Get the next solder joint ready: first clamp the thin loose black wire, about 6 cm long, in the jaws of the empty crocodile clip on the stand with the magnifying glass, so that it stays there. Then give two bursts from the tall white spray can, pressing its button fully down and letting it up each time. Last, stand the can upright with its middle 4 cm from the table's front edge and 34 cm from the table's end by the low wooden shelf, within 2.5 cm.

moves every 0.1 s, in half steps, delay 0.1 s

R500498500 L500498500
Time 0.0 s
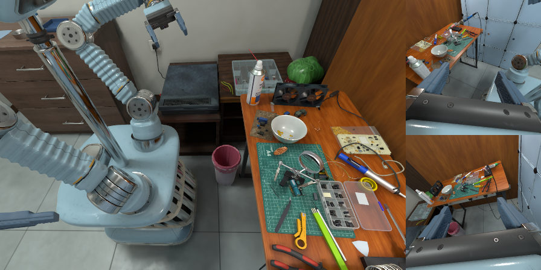C550 R446574258592534521514522403094e375572322 L470575418540542418408520466094e376577440

R503498501
R513496499497500499500
R534492497495500496500
R554490496490500492500
R576486497486500490500
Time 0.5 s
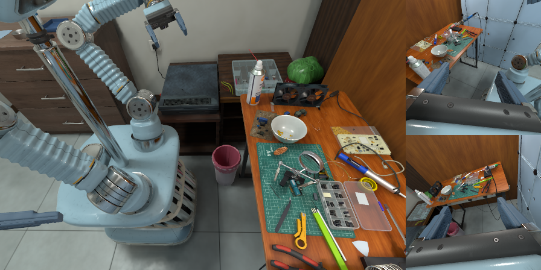C550 R452573258592533520514519403094e376572321 L470575418540542418408520465094e376577440

R594486499485502488500
R614484504481502486500
R626486512480504484500
R635492523480506484500
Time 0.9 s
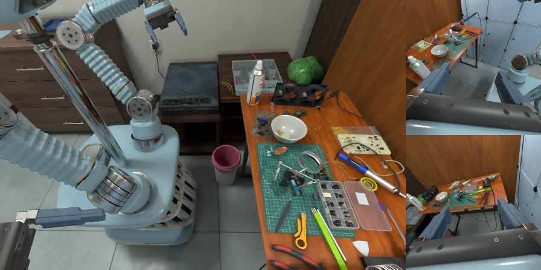C550 R473571259595526515515505401094e379570318 L470575418540542418408520465094e376577440

R639498533481508486500
R638508543480510487500
R633520553479512490500
R620534562478516495500
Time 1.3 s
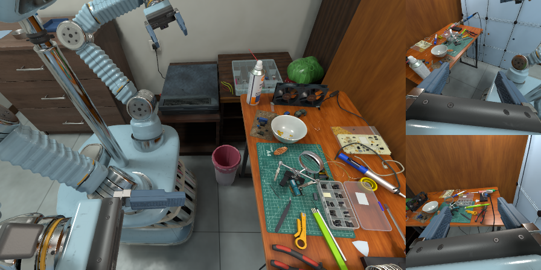C550 R498572266598520508510493401094e383567315 L470575418540542418408520465094e376577440

R604548567479518501500
R588562572479518504500
R571572571479520508500
R558578572484520512500
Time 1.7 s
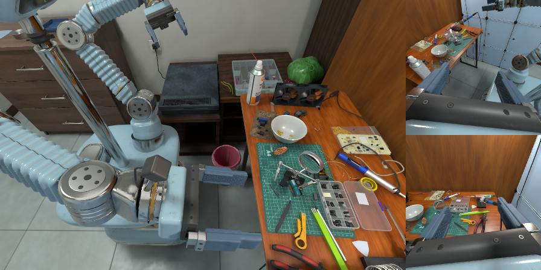C550 R520584282597522491497476403094e387566311 L470575418540542418408520465094e376577440

R547578574498520515500e539486480
R540582579513522518500e550484471
R531584582527522521500e559484463
R519582583533520522500e561486459
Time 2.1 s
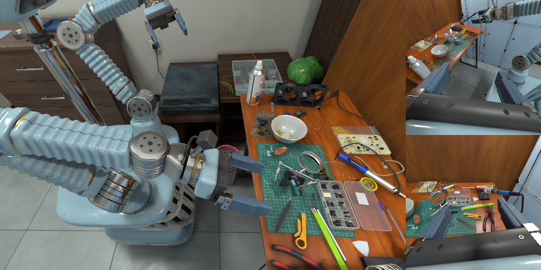C550 R528601297592534479485481403094e397563305 L470575418540542418408519465094e376577440

R504580581533516526500
R489576573527514528500
R482566566522510527500
R479554553518508524500
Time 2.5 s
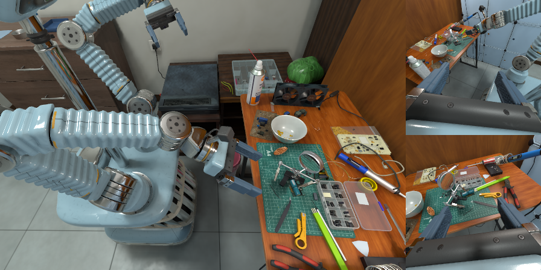C550 R527616312581554478476496403094e407561299 L470575418540542418408519465094e376577440

R481538541512506519500
R487522525507504512500
R493510511
R497502502502500503500
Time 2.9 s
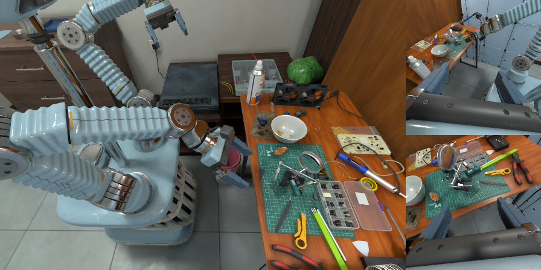C550 R524622318575562479473500404094e412561297 L470575418540542418408519465094e376577440

hold
hold
hold
hold
hold
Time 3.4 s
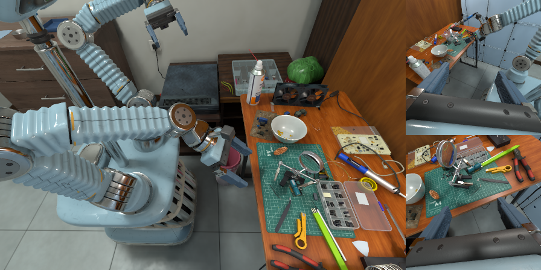C550 R524622318575563479473500404094e412561297 L470575418540542418408519466094e376577440

R499496498
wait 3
R503502498499506498460
R511506498499512498460
R521514496499520498460
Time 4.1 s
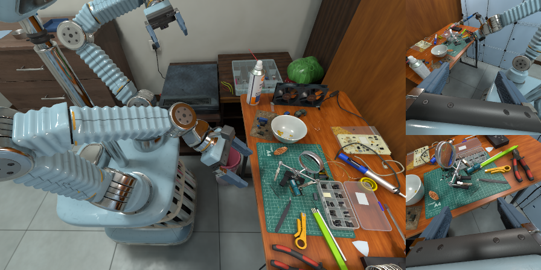C550 R525623318574563475468500405071e414561296 L470575418540542418408519465094e376577440

R526518496499528498460
R530522495499534498467
R530520495498534497500
R530522495498534497500
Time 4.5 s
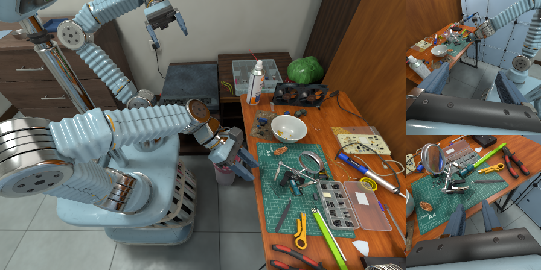C550 R531627317568562460450500414031e436564289 L470575418540542418408519465094e376577440

R528522496498534497500
R528524496498534497500
R528522496498534497500e602542504
R526522493498528497500e581538505
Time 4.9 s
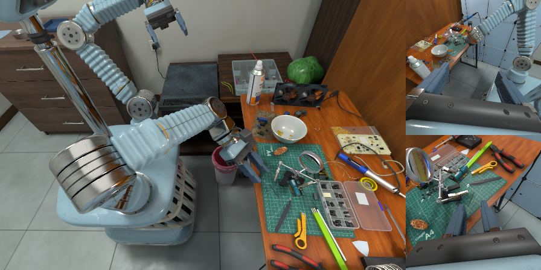C550 R537632317558560445431500428031e458571288 L470575418540542418408519465094e376577440

R525522487498520497500
R520520480
R517518478
R513518480500500500500
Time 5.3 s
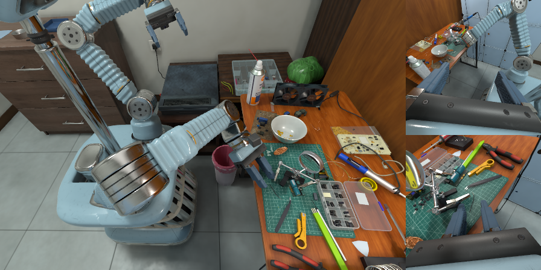C550 R542638313553559439425500434031e466576288 L470575418540542418408519465094e376577440

R510514486
R505508492
R501502497
hold
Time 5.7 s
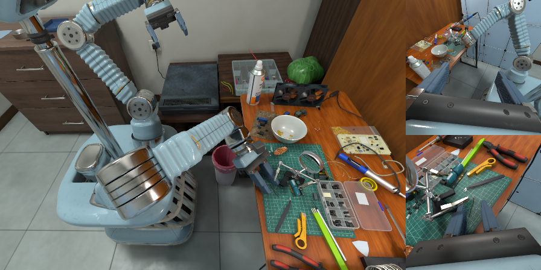C550 R543640312553559439425500434031e467577287 L470575418540542418408519466094e376577440

hold
hold
R497500499
R497502499
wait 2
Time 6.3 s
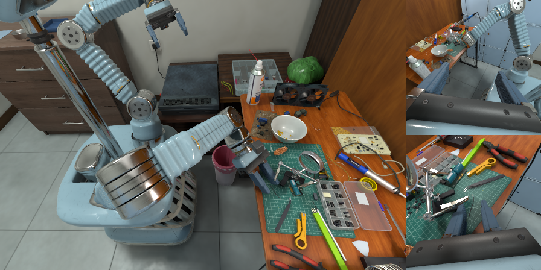C550 R543640312553558439425500434031e467577288 L470575418540542418408519466094e376577440

R499502498501500502469
hold
hold
hold
hold
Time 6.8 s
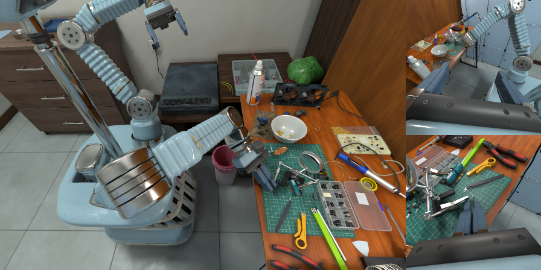C550 R543639312553558439425500434000e467577288 L470575418540542418408519466094e376577440

hold
L502498496500500500494
R500500500 L510506486501500494500
R498498501 L522516472503502486487
R490490504500494500500 L537528450505504478500
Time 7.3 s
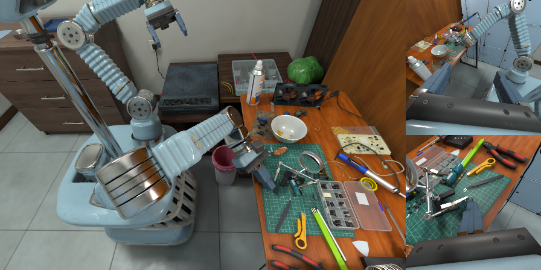C550 R543639312553559439425500434000e467577288 L472576416540541418409522466082e376577441

R480482506500486500500 L551538435507504470493
R468476506502476499500 L558544423509504466500
R462476507502468499500 L559546422508504464494
R459476507500462500500 L561548421508506464500
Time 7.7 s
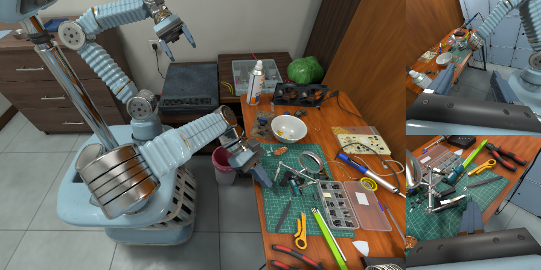C550 R538637313560559446433500426000e455571286 L483584403545537419414542471068e378576443

R463478505500460500500 L561548421508504464493
R476478499500460500500 L561548421509504461500
R489478490501460502500 L561546421507504462494
R502480485501460502500 L561546421507504462500
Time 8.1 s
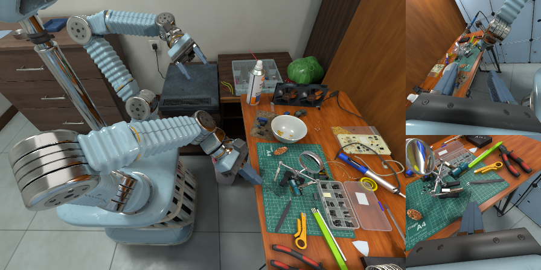C550 R532632313574559467459500409000e431563290 L497595386551529419428566478055e389573451

R505480482501460502500 L563546420507504462493
R506480484500458500500 L561548421510504463500
R506480484500458500500 L560550419510504463493
R504480483503460501500 L558548420508504464500
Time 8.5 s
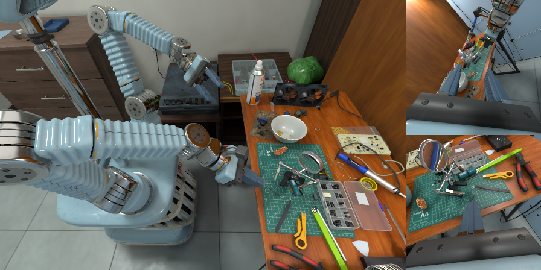C550 R534629309580559489486499401000e417561297 L510605369554520418446583485041e412567454

R505480485502464499500 L559548425508504464494
R506480487501470497500 L562546425508502464500
R504486491499478498500 L562546423508502464500
R502492496500486500500 L559544425506504465500
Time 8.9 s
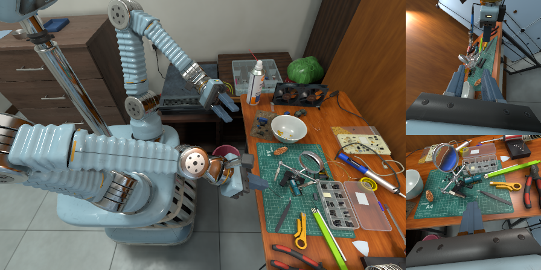C550 R535626307581559505506500400000e414562292 L521614356555513418464593491035e437563442

R499496498 L555542427506504465500
L549538431507504470500
L541532434506502475497
L539528438504502476500
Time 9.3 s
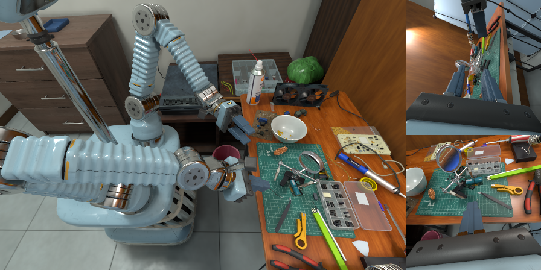C550 R535626306581559508510500400000e414563290 L533624340555506416487599498035e458566429

L535526440503502479500
L529522453504502483500
L519514467501502487500
L511504484
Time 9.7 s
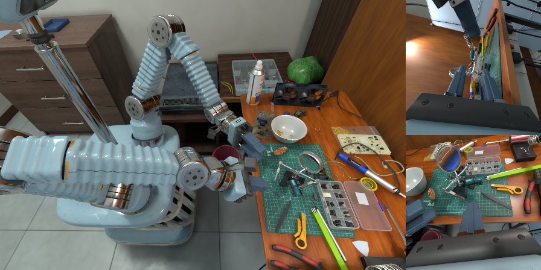C550 R535626306580559508510500400000e414563290 L539629330553501415499600501032e468570419

hold
hold
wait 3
R499496503 L497494502
hold
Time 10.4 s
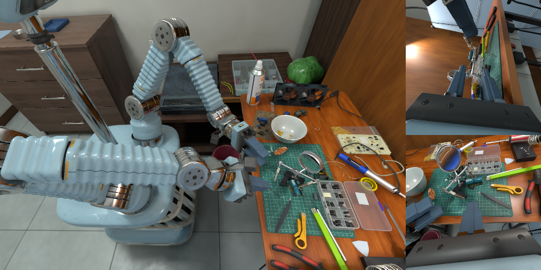C550 R535626307580559508510500400000e414563290 L539629329553500415500600500032e469571418

R498496504
hold
hold
hold
R499498503500508500516 L494496516
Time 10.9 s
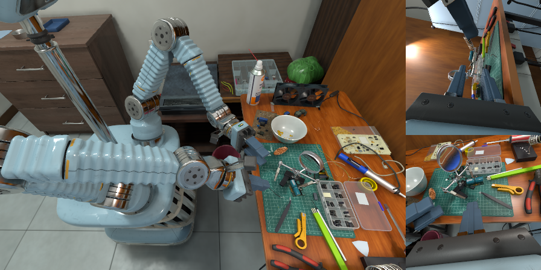C550 R535626307580559508510500400000e414563290 L539629329553501415500600500032e469571418

R502500506500516500500 L488496534
R504506510498524501500 L481496559
R506508513498532501500e525488539 L476496574
R506510513500538500500 L472494586
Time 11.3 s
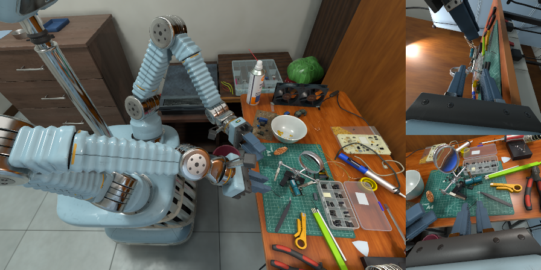C550 R536627308580559498498500400016e417561297 L537629337554501416500600500032e465569425

R505508516501542497500 L470494590
R506506517501542497500 L470496590
R505506516499542498500 L471496589
R504508514500542500500 L477496572500502500500
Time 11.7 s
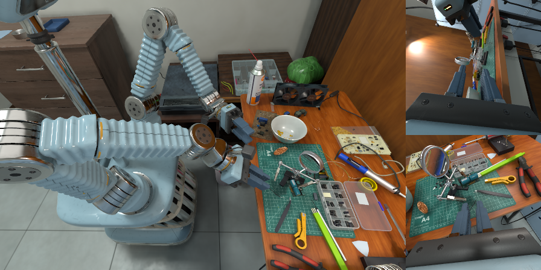C550 R537629311577559475469500405016e429563290 L531628355554500416500600500032e456566436

R502510515500542500500 L483496548
R504510517500542500500 L490496525
R502510515500542500500
R502512515500540500500
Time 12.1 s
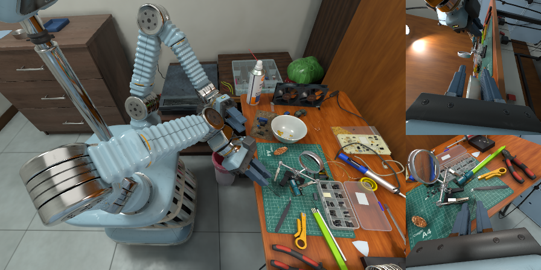C550 R538631314567559455444501417016e453571283 L528628364553500415500600500032e452566439

R501512513498538501500 L500498500
R504514507498530501500
R510516496498522501500
R514520484
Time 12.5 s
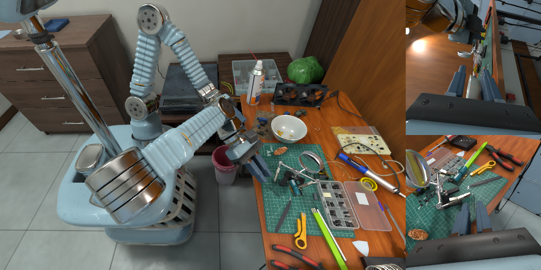C550 R540635316553559439425500434016e467577287 L528628364553500415500600500032e452566439

R517520478
R513518480
R509514487
R504510495
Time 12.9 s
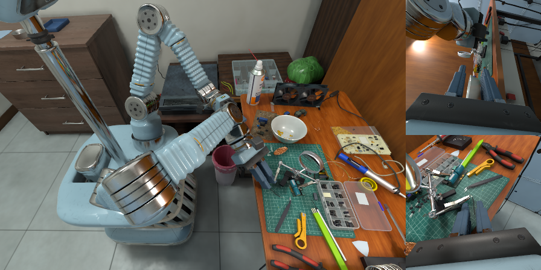C550 R543639312552559438424499435016e469579286 L528628364553500415500600500032e452566439

R501504497 L498496501
hold
hold
hold
R498500501500500500484
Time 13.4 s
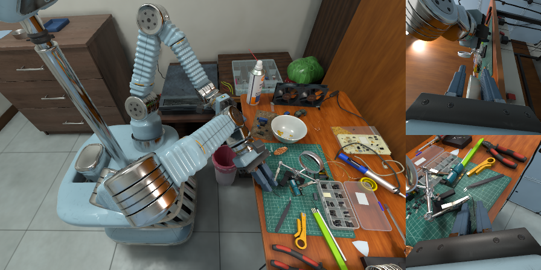C550 R543640312552559438424500435016e469579286 L528628364553500415500600500032e452566439

hold
hold
hold
hold
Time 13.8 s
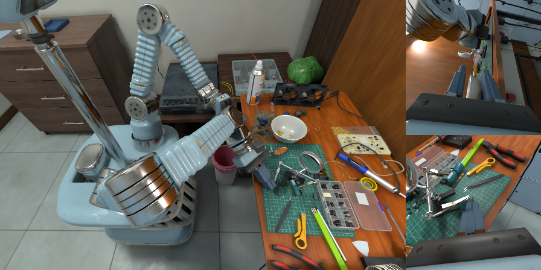C550 R543640312552558438424500435000e470580286 L528628364553500415500600500032e452566439

hold
R497496499
R494492502
R489486505500494500500
R481480507500486500500 L499496498
R469478508502476499500e443472482 L501498487
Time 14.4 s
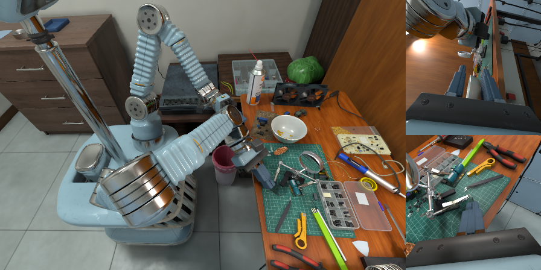C550 R541638313555559440427500432000e466577285 L528628364553500415500600500032e452566439

R461476506502468499500 L507498474
R458478505500462500500 L513498454
R462478503500460500500 L517498442
R475478497501460502500 L520500431
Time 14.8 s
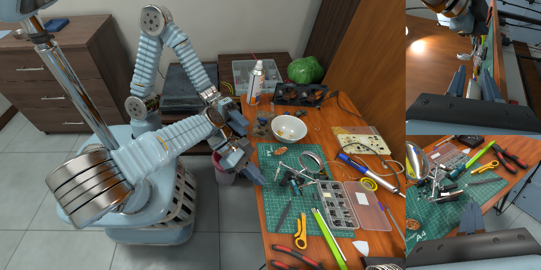C550 R534634314568558456446500416000e446568283 L531628356553500415500600500032e457566435

R490480492501460502500 L522500429
R501480487500458500500 L522500427
R505480485500458500500 L521498428
R506478484501460502500 L522498429
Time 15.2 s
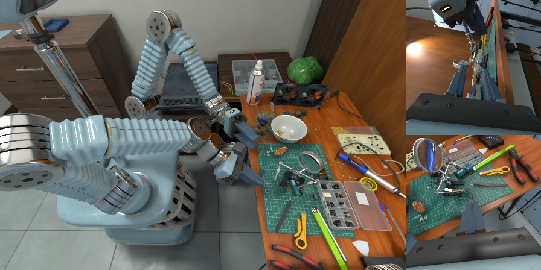C550 R533630311578559479475499403000e422560297 L536629340553500415500600500032e464569426

R505480482501460502500 L522498434
R505478482502460499500 L516498447
R505478485501462497500 L510496463
R504480488501468497500 L504496481
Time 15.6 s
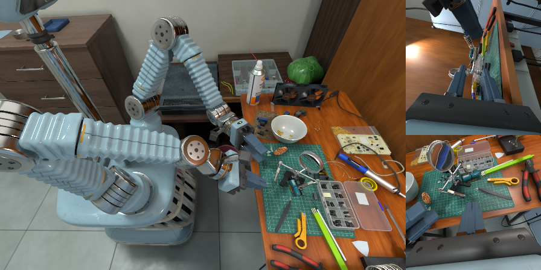C550 R534627308581559499498500400000e414560298 L539629330553500415500600500032e469571419

R505486492500478500500
R501492494498488501500
hold
R497498499
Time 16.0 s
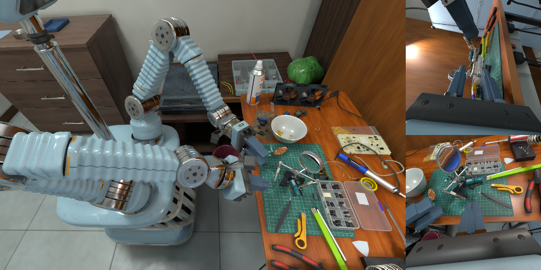C550 R535626307580559507509500400000e414562292 L540629329553501415500600500032e469571419

hold
L498498501
hold
hold
hold
L498498501
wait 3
L505496492
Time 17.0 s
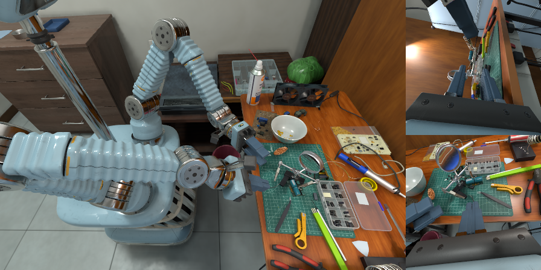C550 R535626307580559507508500400000e414562292 L540629329553500415500600500032e469571419

L511496484500500500497
L517496470
L520496464
L520498464
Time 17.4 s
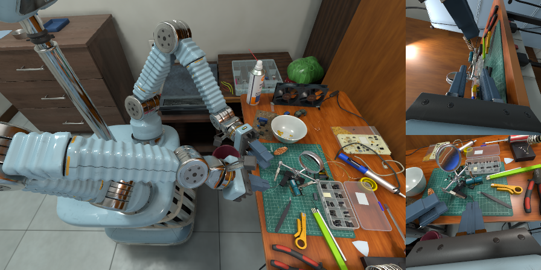C550 R535626307580559507508500400000e414562292 L544629323553501415500600500029e472573415

L516496473
L510496482
L507496489
hold
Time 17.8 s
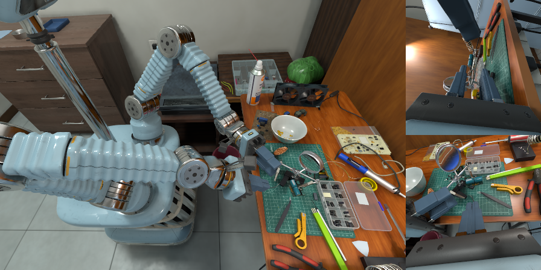C550 R535626307580559507508500400000e414562292 L546629319553501415500600500029e474574412

hold
hold
L498496501500500500485
hold
hold
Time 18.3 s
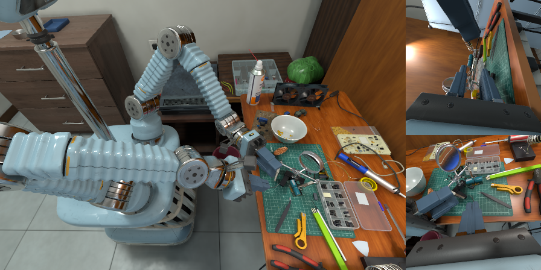C550 R535626307580559507508500400000e414562292 L546629319553501415500600500017e474574412

hold
L498502501500500500492
hold
hold
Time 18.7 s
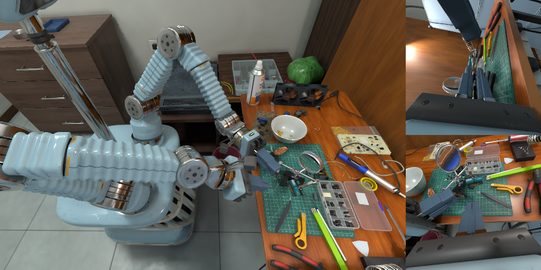C550 R535626307580559507508500400000e414562292 L546629319553500415500600500008e474574411

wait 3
R499496503
R502496506
R505496511
R507498519
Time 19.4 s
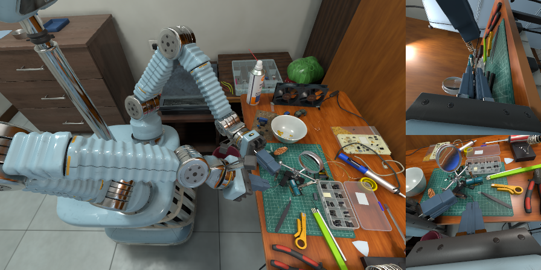C550 R536626308580559507509500400000e414562292 L546629319553500415499600500008e474574411

R511498524
R512498526
R511498521
R507498515
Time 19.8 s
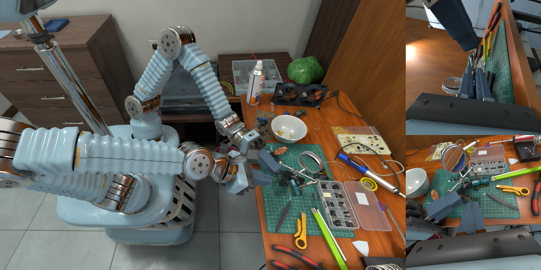C550 R538626312580559507508500400000e418561293 L546629319553500415499600500008e474574411

R504496510
hold
hold
hold
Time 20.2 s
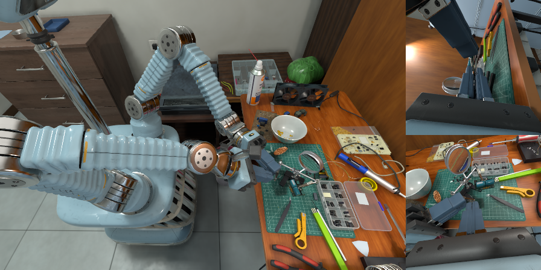C550 R539626313580559507508500400000e419561293 L546629319553500415499600500008e474574411

hold
hold
hold
hold
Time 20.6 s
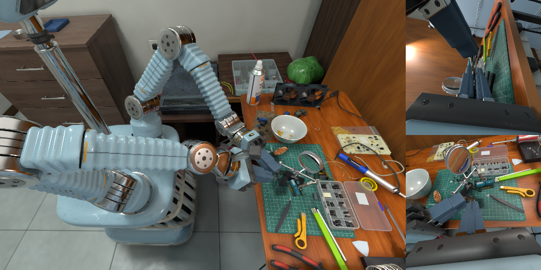C550 R539626313580559507508500400000e419561293 L546629319553500415499600500008e474574411

hold
R498498501
hold
hold
hold
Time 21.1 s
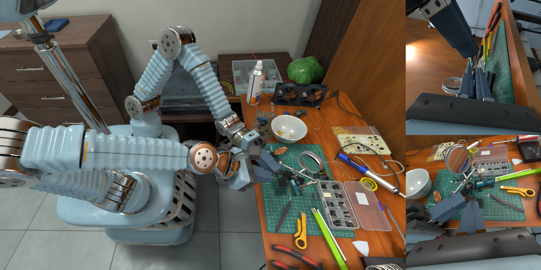C550 R539626313580559507509500400000e419561293 L546629319553500415499600500008e474574411

hold
hold
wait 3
L498496501502500499507
hold
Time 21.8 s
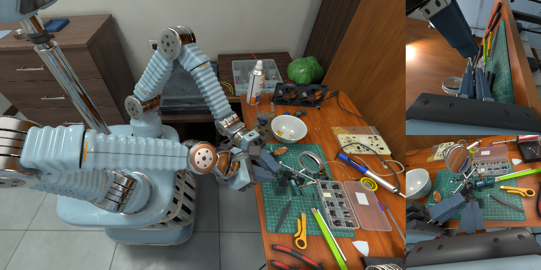C550 R539626313580559507508500400000e419561293 L546629319553500415500600500015e474574411

hold
hold
L499500503500500500515
hold
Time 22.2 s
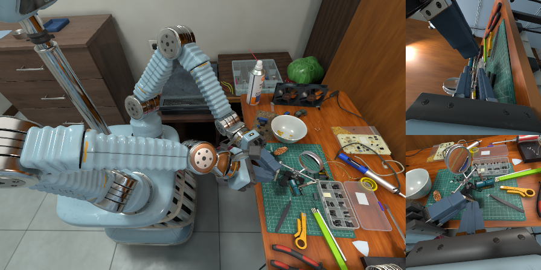C550 R539626313580559507508500400000e419561293 L546629319553500415500600501030e474574411

hold
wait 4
L498496504
L493496511
R498496501500500500518 L487496520
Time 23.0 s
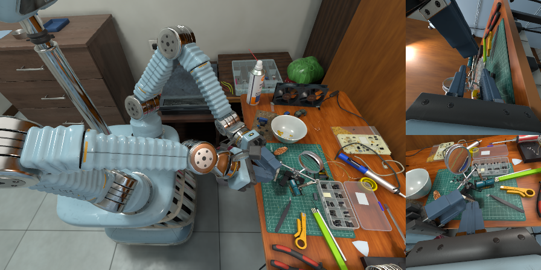C550 R539626313580559507508500400000e419561293 L545629320553500415500600501030e474574412

L479496534
L472494549499498503497
L468484561495494508500
L466470569491490513497
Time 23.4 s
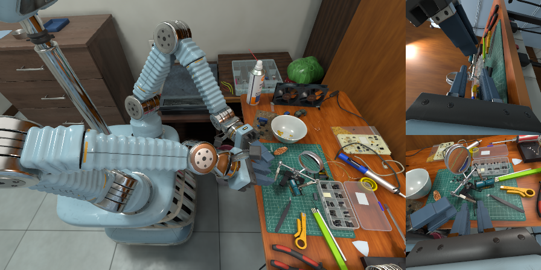C550 R539626313580559507508500400018e419561293 L541628329554501416498600499027e469571418

L468456580487484517500
L467444587484478524497
L467438590484474527500
L467436590482474528500
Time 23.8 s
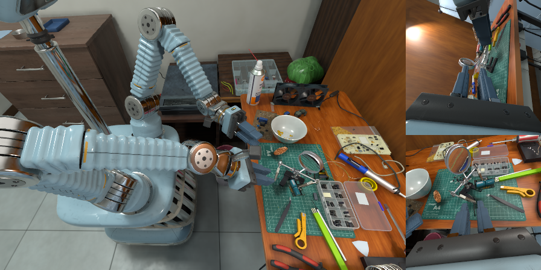C550 R539626313580559507509500400018e419561293 L533617347567502426482597486021e452564431

R494494502 L469438589482474528500
R491490501500500500503 L473444584482476528496
R490488499 L481458559487482520500
R492490498 L493476533491490513500
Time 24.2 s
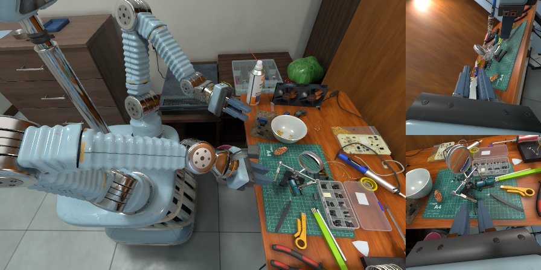C550 R537625313580559507509500400021e417561293 L528608362576506436469591473017e432563444

R493492497 L498488515495494508500e477498498
R493494500 L500490514496494505500e476496489
R493492500 L499490517497492507500e471494485
R493492500 L498492515495492508500e469494482
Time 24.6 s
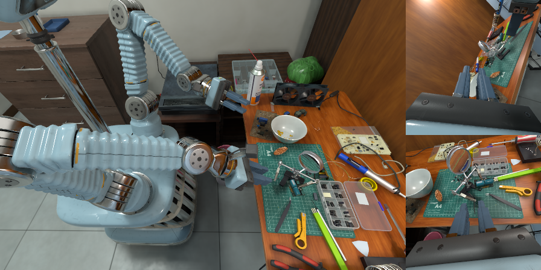C550 R536624313580559507509500400021e416562293 L528606364578507438467589469017e427562443

R492490498 L499490513497494507500e475494483
R492492498 L498492511496496505500e479498490
R490490499500498500507 L498488515494494506500e475496490
R476482489499496503500 L500486526491486515500e460496478
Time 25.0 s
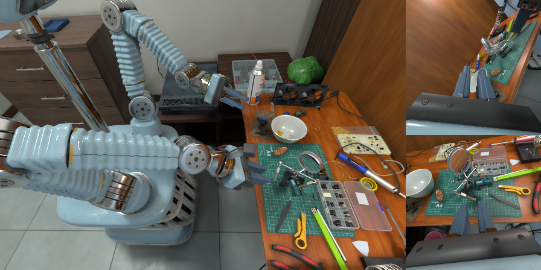C550 R534623313580559507509500400021e414562293 L528605367581510442464586464017e422561440

R459472481499496506514 L506482539486478523496e446494468
R445464473500494507500 L507478545484476527500e443498465
R442462468498492508519e438528459 L508480550482474528500e449500471
R442462468499492510500e443534448 L507478548482474528500e455502474
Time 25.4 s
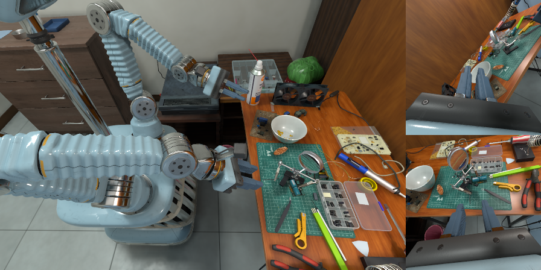C550 R525617308577563510513500401040e403566287 L530602375586518453457575450013e412561434

R443466470499492510500e452536447 L506480546482474528497e463502479
R453472475500494507500e465532456 L507480548482474528500e470504483
R468478483499496506500e478524465 L507480548482474528500
R485488491e491514482 L507478548482474528500
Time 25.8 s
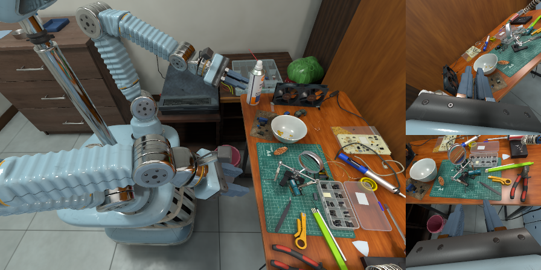C550 R516612302574566513518500402040e395572278 L531598385589530466454558433010e406561431

Re498504494 L506480546484476527500e495502510
L504480547484476527500e503502519
L504480547484474527497e511502524
L504480547482474528500e516502525
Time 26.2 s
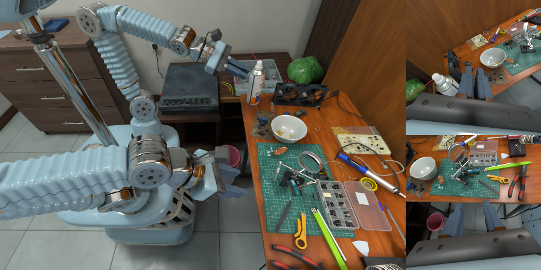C550 R516611302573567513518500402040e395572277 L532595394587543476458541419007e406562435

L506480546482474528500e522502527
L506480546482474528500e527502528
L504482547482474528495e529502524
R497496499 L503482546482474528500e530500517
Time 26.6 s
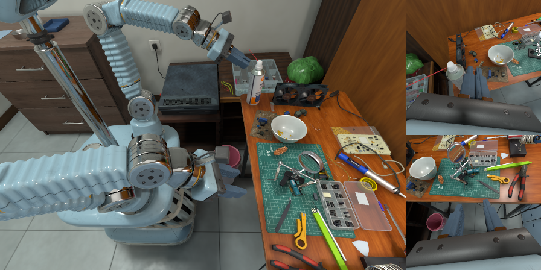C550 R516611302573567513518500402040e395573277 L533591403581557485467522408000e411562440

L502480544484474527500
L502480544484474527500
L502482541483476525500
L503486534487482520500
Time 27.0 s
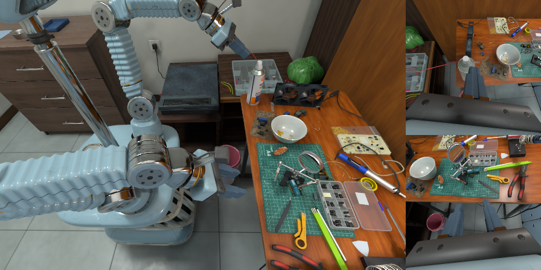C550 R516611302573567513518500402040e395573277 L534588413570571490483503401000e417562442

L501488523492488514500
L498492511495494508500
L498496504
hold
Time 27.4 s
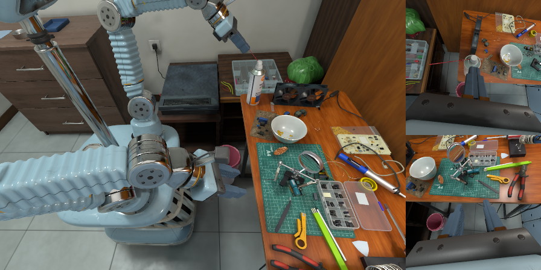C550 R516611302573567513518500402040e395573277 L534587415566574491487500401000e420562442

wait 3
L497496499
hold
L499496498
L500496500
hold
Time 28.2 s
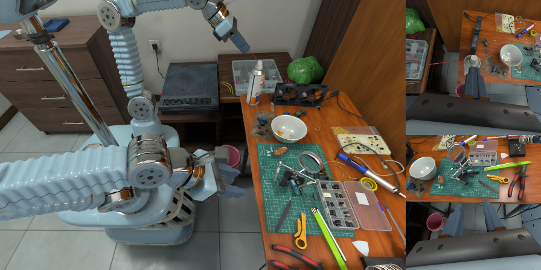C550 R516611302573567513518500402040e395573277 L534586415566574491487500401000e420562442

hold
L506500498500498500500
L515504498
L531508497500498500500
L542512495500496500500
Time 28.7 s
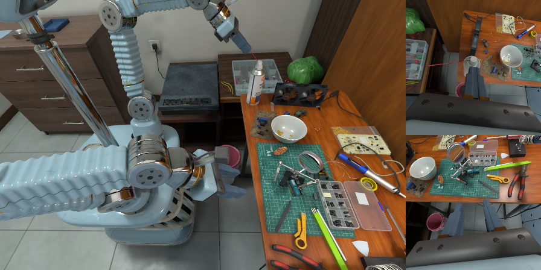C550 R516611302573567513518500402040e395573277 L536587414566574492488500401000e424562443

L546514494
L543514494500496500500
L535512495
L524512497
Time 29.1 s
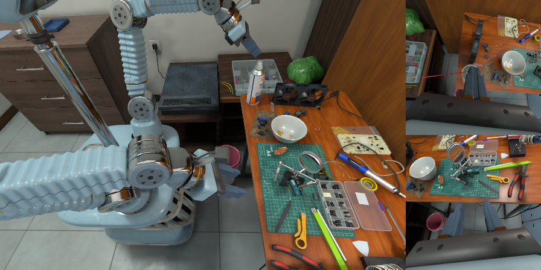C550 R516611302573567513518500402040e395573277 L546591413566575494491500400000e434563444

L513510499501500497500
L510508501
L504510500
L500514500
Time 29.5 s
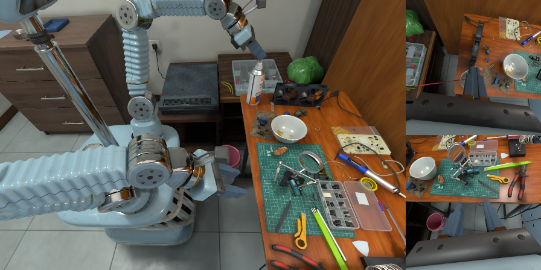C550 R516611302573567513518500402040e394573277 L549594413567574494491500400000e436563444

L497516502
L497518502
L498516501
hold
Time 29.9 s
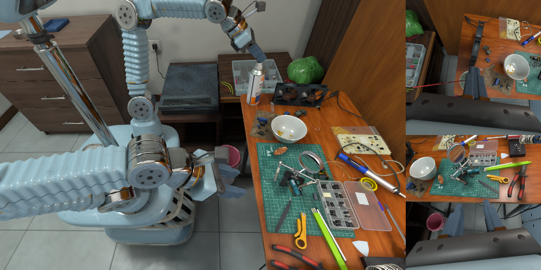C550 R515611302573567513518500402040e395573277 L549595413568573494490500400000e435563444

L499514503
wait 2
L498506501
L498496501
L498488501
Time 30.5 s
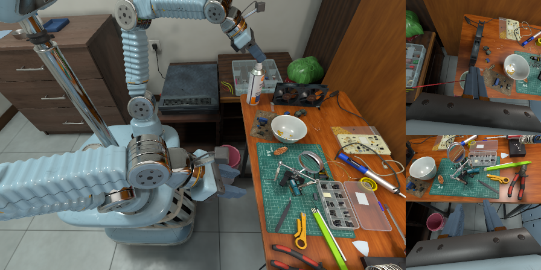C550 R516611302573567513518500402040e395573277 L549594413568573494491500400000e435563444

L498486501
hold
R498496501
L498504501
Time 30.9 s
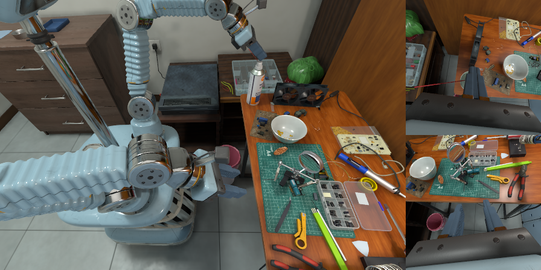C550 R516611302573567513518500402040e395573277 L549593413567574494490500400000e436563444

L498514501
L498520501
L498518501
L498516501
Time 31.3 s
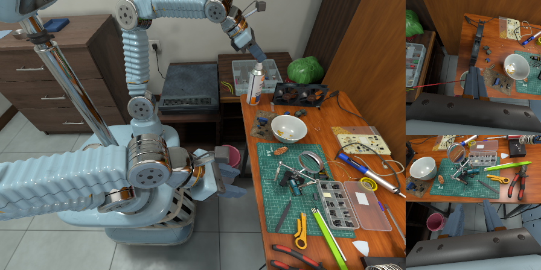C550 R516611302573567513518500402040e395572277 L549595413568573494491500400000e435563444

hold
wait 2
L499506503
L498498501
L500492500
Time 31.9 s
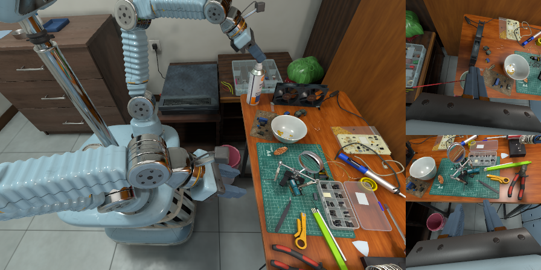C550 R516611302573567513518500402040e395573277 L549595413568573494491500400000e435563444

L498492501499500503527
L489488502
L474484504500500500540
L458488505500500500534
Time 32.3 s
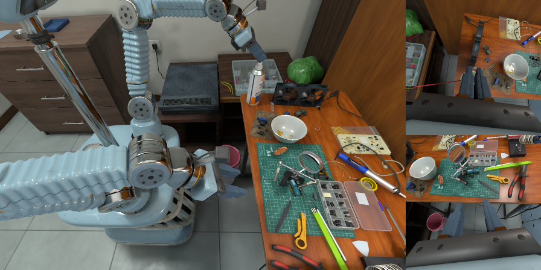C550 R516611302573567513518500402040e395573277 L548593413567574493491500400022e433563444

L449500506500500500535
L457518503501500497500
L473534503500500493521
L489548502499500491500
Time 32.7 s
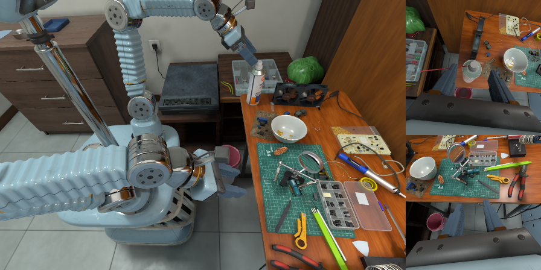C550 R516611302573567513518500402040e395573277 L539595414568573494491500400071e423562443

L498554501499500491505
L504556500499500491500
L507552500499500491500
L516544499498500494500
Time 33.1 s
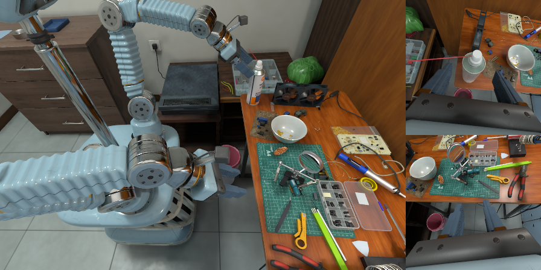C550 R516611302573567513518500402040e395573277 L540606414573568493491500400083e421562442

L527538497498500497497
L533534496
L533532496
L527522497
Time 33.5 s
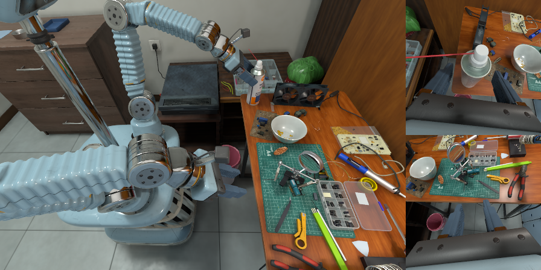C550 R516611302573567513518500402040e395573277 L545615413574567493491500400080e428562444

L518514498
L509504499
hold
L498498501
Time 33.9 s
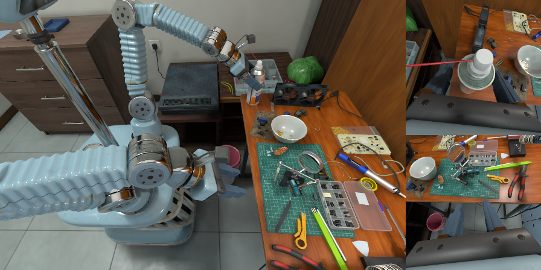C550 R516611302573567513518500402040e395573277 L549618413574567493491500400080e432563444

hold
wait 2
L498496501500500500464
hold
hold
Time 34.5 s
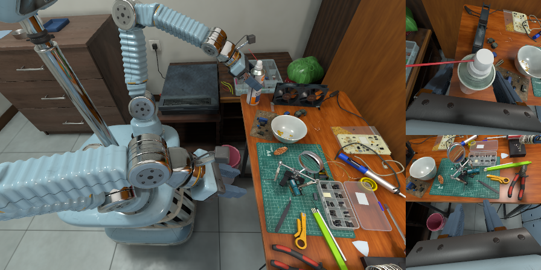C550 R516611302573567513518500402040e395573277 L549618413574567493491500400070e432563444

hold
hold
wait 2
L496488498
L495474496
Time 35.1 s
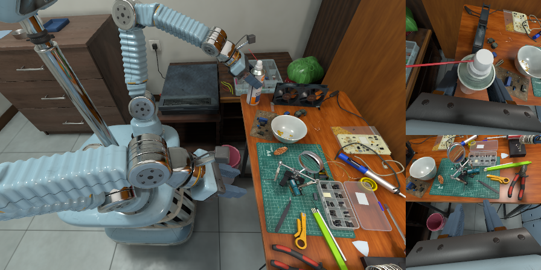C550 R516611302573567513518500402040e395573277 L549618413574567493491500400056e432563444

L493456488
L490446480502502499500
L487450456502506499500
L488466432500510500500
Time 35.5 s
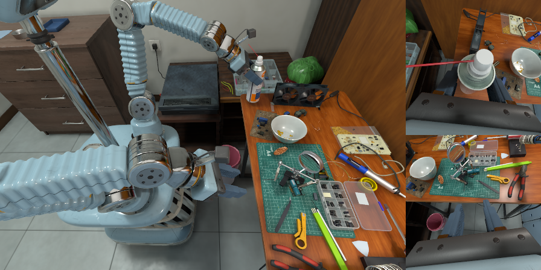C550 R516611302573567513518500402040e395573277 L547609408574567492489500401056e430562444

L487480409500514500500
L487488397499516498500
L485492391499518498500
L485494391499518498500
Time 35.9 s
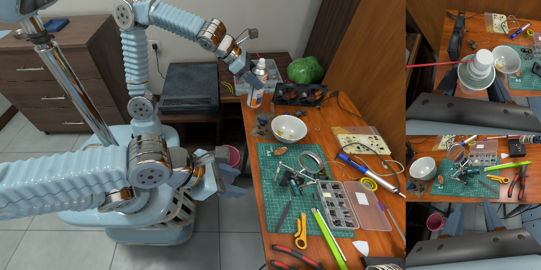C550 R516611302573567513518500402040e395573277 L545607391573567486480500402056e436563443

L489494389500518500500
L491494389500518500500e570512487
L494496390498516501500
L495498392497516499500
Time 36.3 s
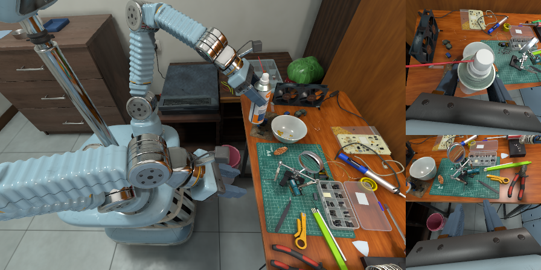C550 R516611302573567513518500402040e395573277 L544607366570567476468500405056e450565440

L495500394499516498500
L497506405499514498500
L500518425
L501528445499504498500
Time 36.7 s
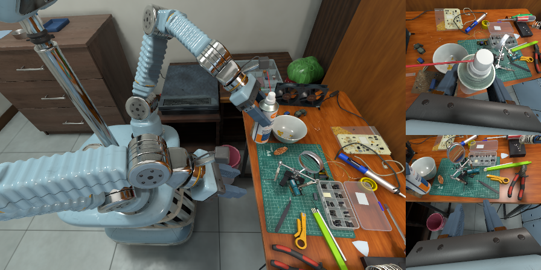C550 R516611302573567513518500402040e394573277 L544608348568567470460500409056e462568432

L502530466
L499528479500502500500
L499524491
L499518498
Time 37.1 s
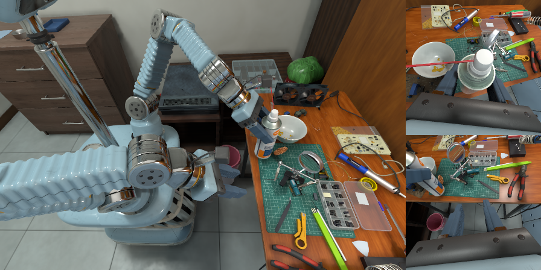C550 R516611302573567513518500402040e394573277 L545615341568567469458500409056e466570429

L498510501
L498504501
L499500503
hold
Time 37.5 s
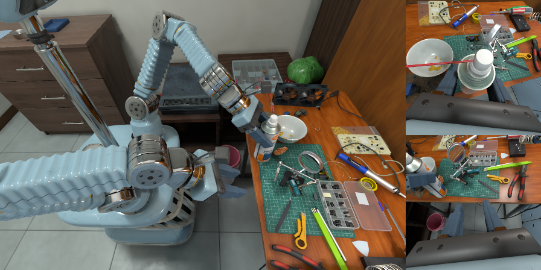C550 R516611302573567513518500402040e394573277 L545617341568567469458500409056e466570429

hold
L498496501
hold
hold
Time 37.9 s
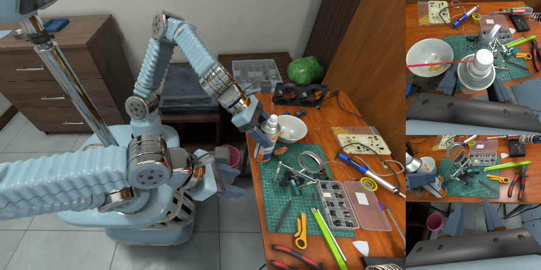C550 R516611302573567513518500402040e395573277 L545617341568567469458500409056e466570429

hold
L498498501500500500524
hold
hold
hold
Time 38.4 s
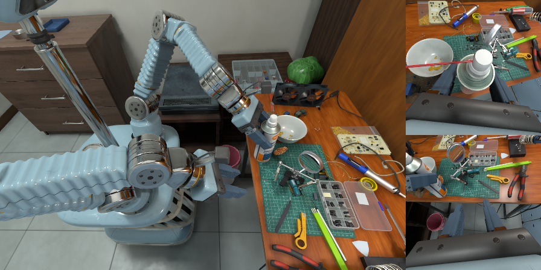C550 R516611302573567513518500402040e395573277 L545617341567567469458500409079e466570429

L495494503
L490488506
L480480513
L469468518
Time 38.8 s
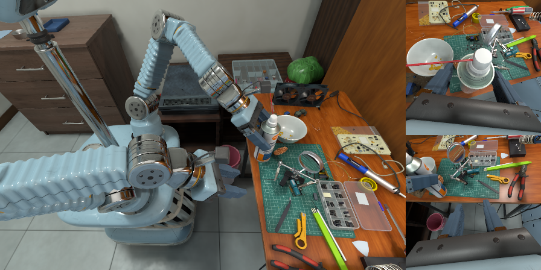C550 R516611302573567513518500402040e395573277 L543616341567567469458500409080e465569430

L455458522
L442454528500498500500
L432456534500494500500
L424458541500492500500
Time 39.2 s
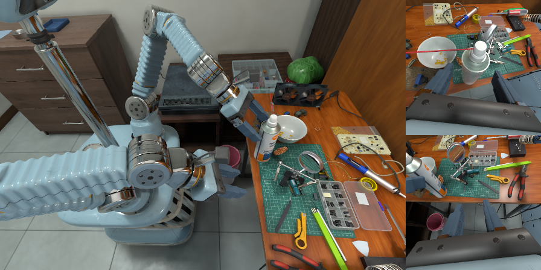C550 R516611302573567513518500402040e395573277 L534609346568567470459500409080e453565434

L425462538500492500500
L439470531500492500500
L459482521
L480492510
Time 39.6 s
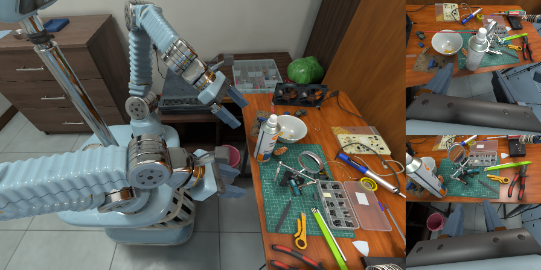C550 R516611302573567513518500402040e395572277 L520602352570566473464500407080e439562438

hold
hold
L498496501
hold
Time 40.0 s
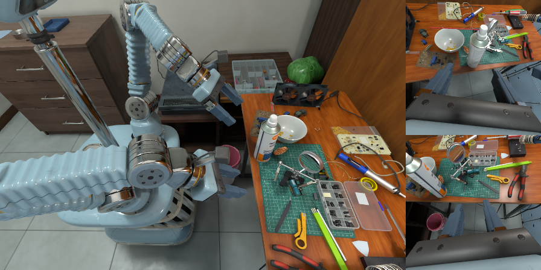C550 R516611302573567513518500402040e395572277 L519602353570567474464500407080e439562438

hold
hold
hold
hold
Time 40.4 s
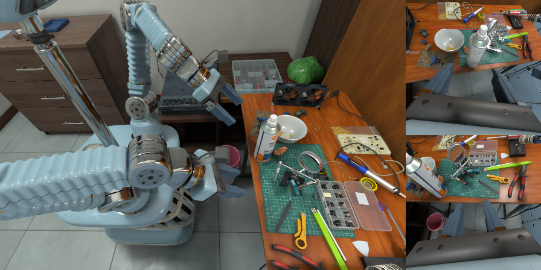C550 R516611302573567513518500402040e395572277 L519602353570567474464500407080e439562438

hold
hold
hold
hold
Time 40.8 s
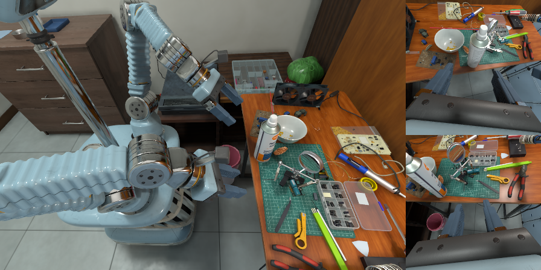C550 R516611302573567513518500402040e395572277 L519602353570567474464500407080e439562438

done
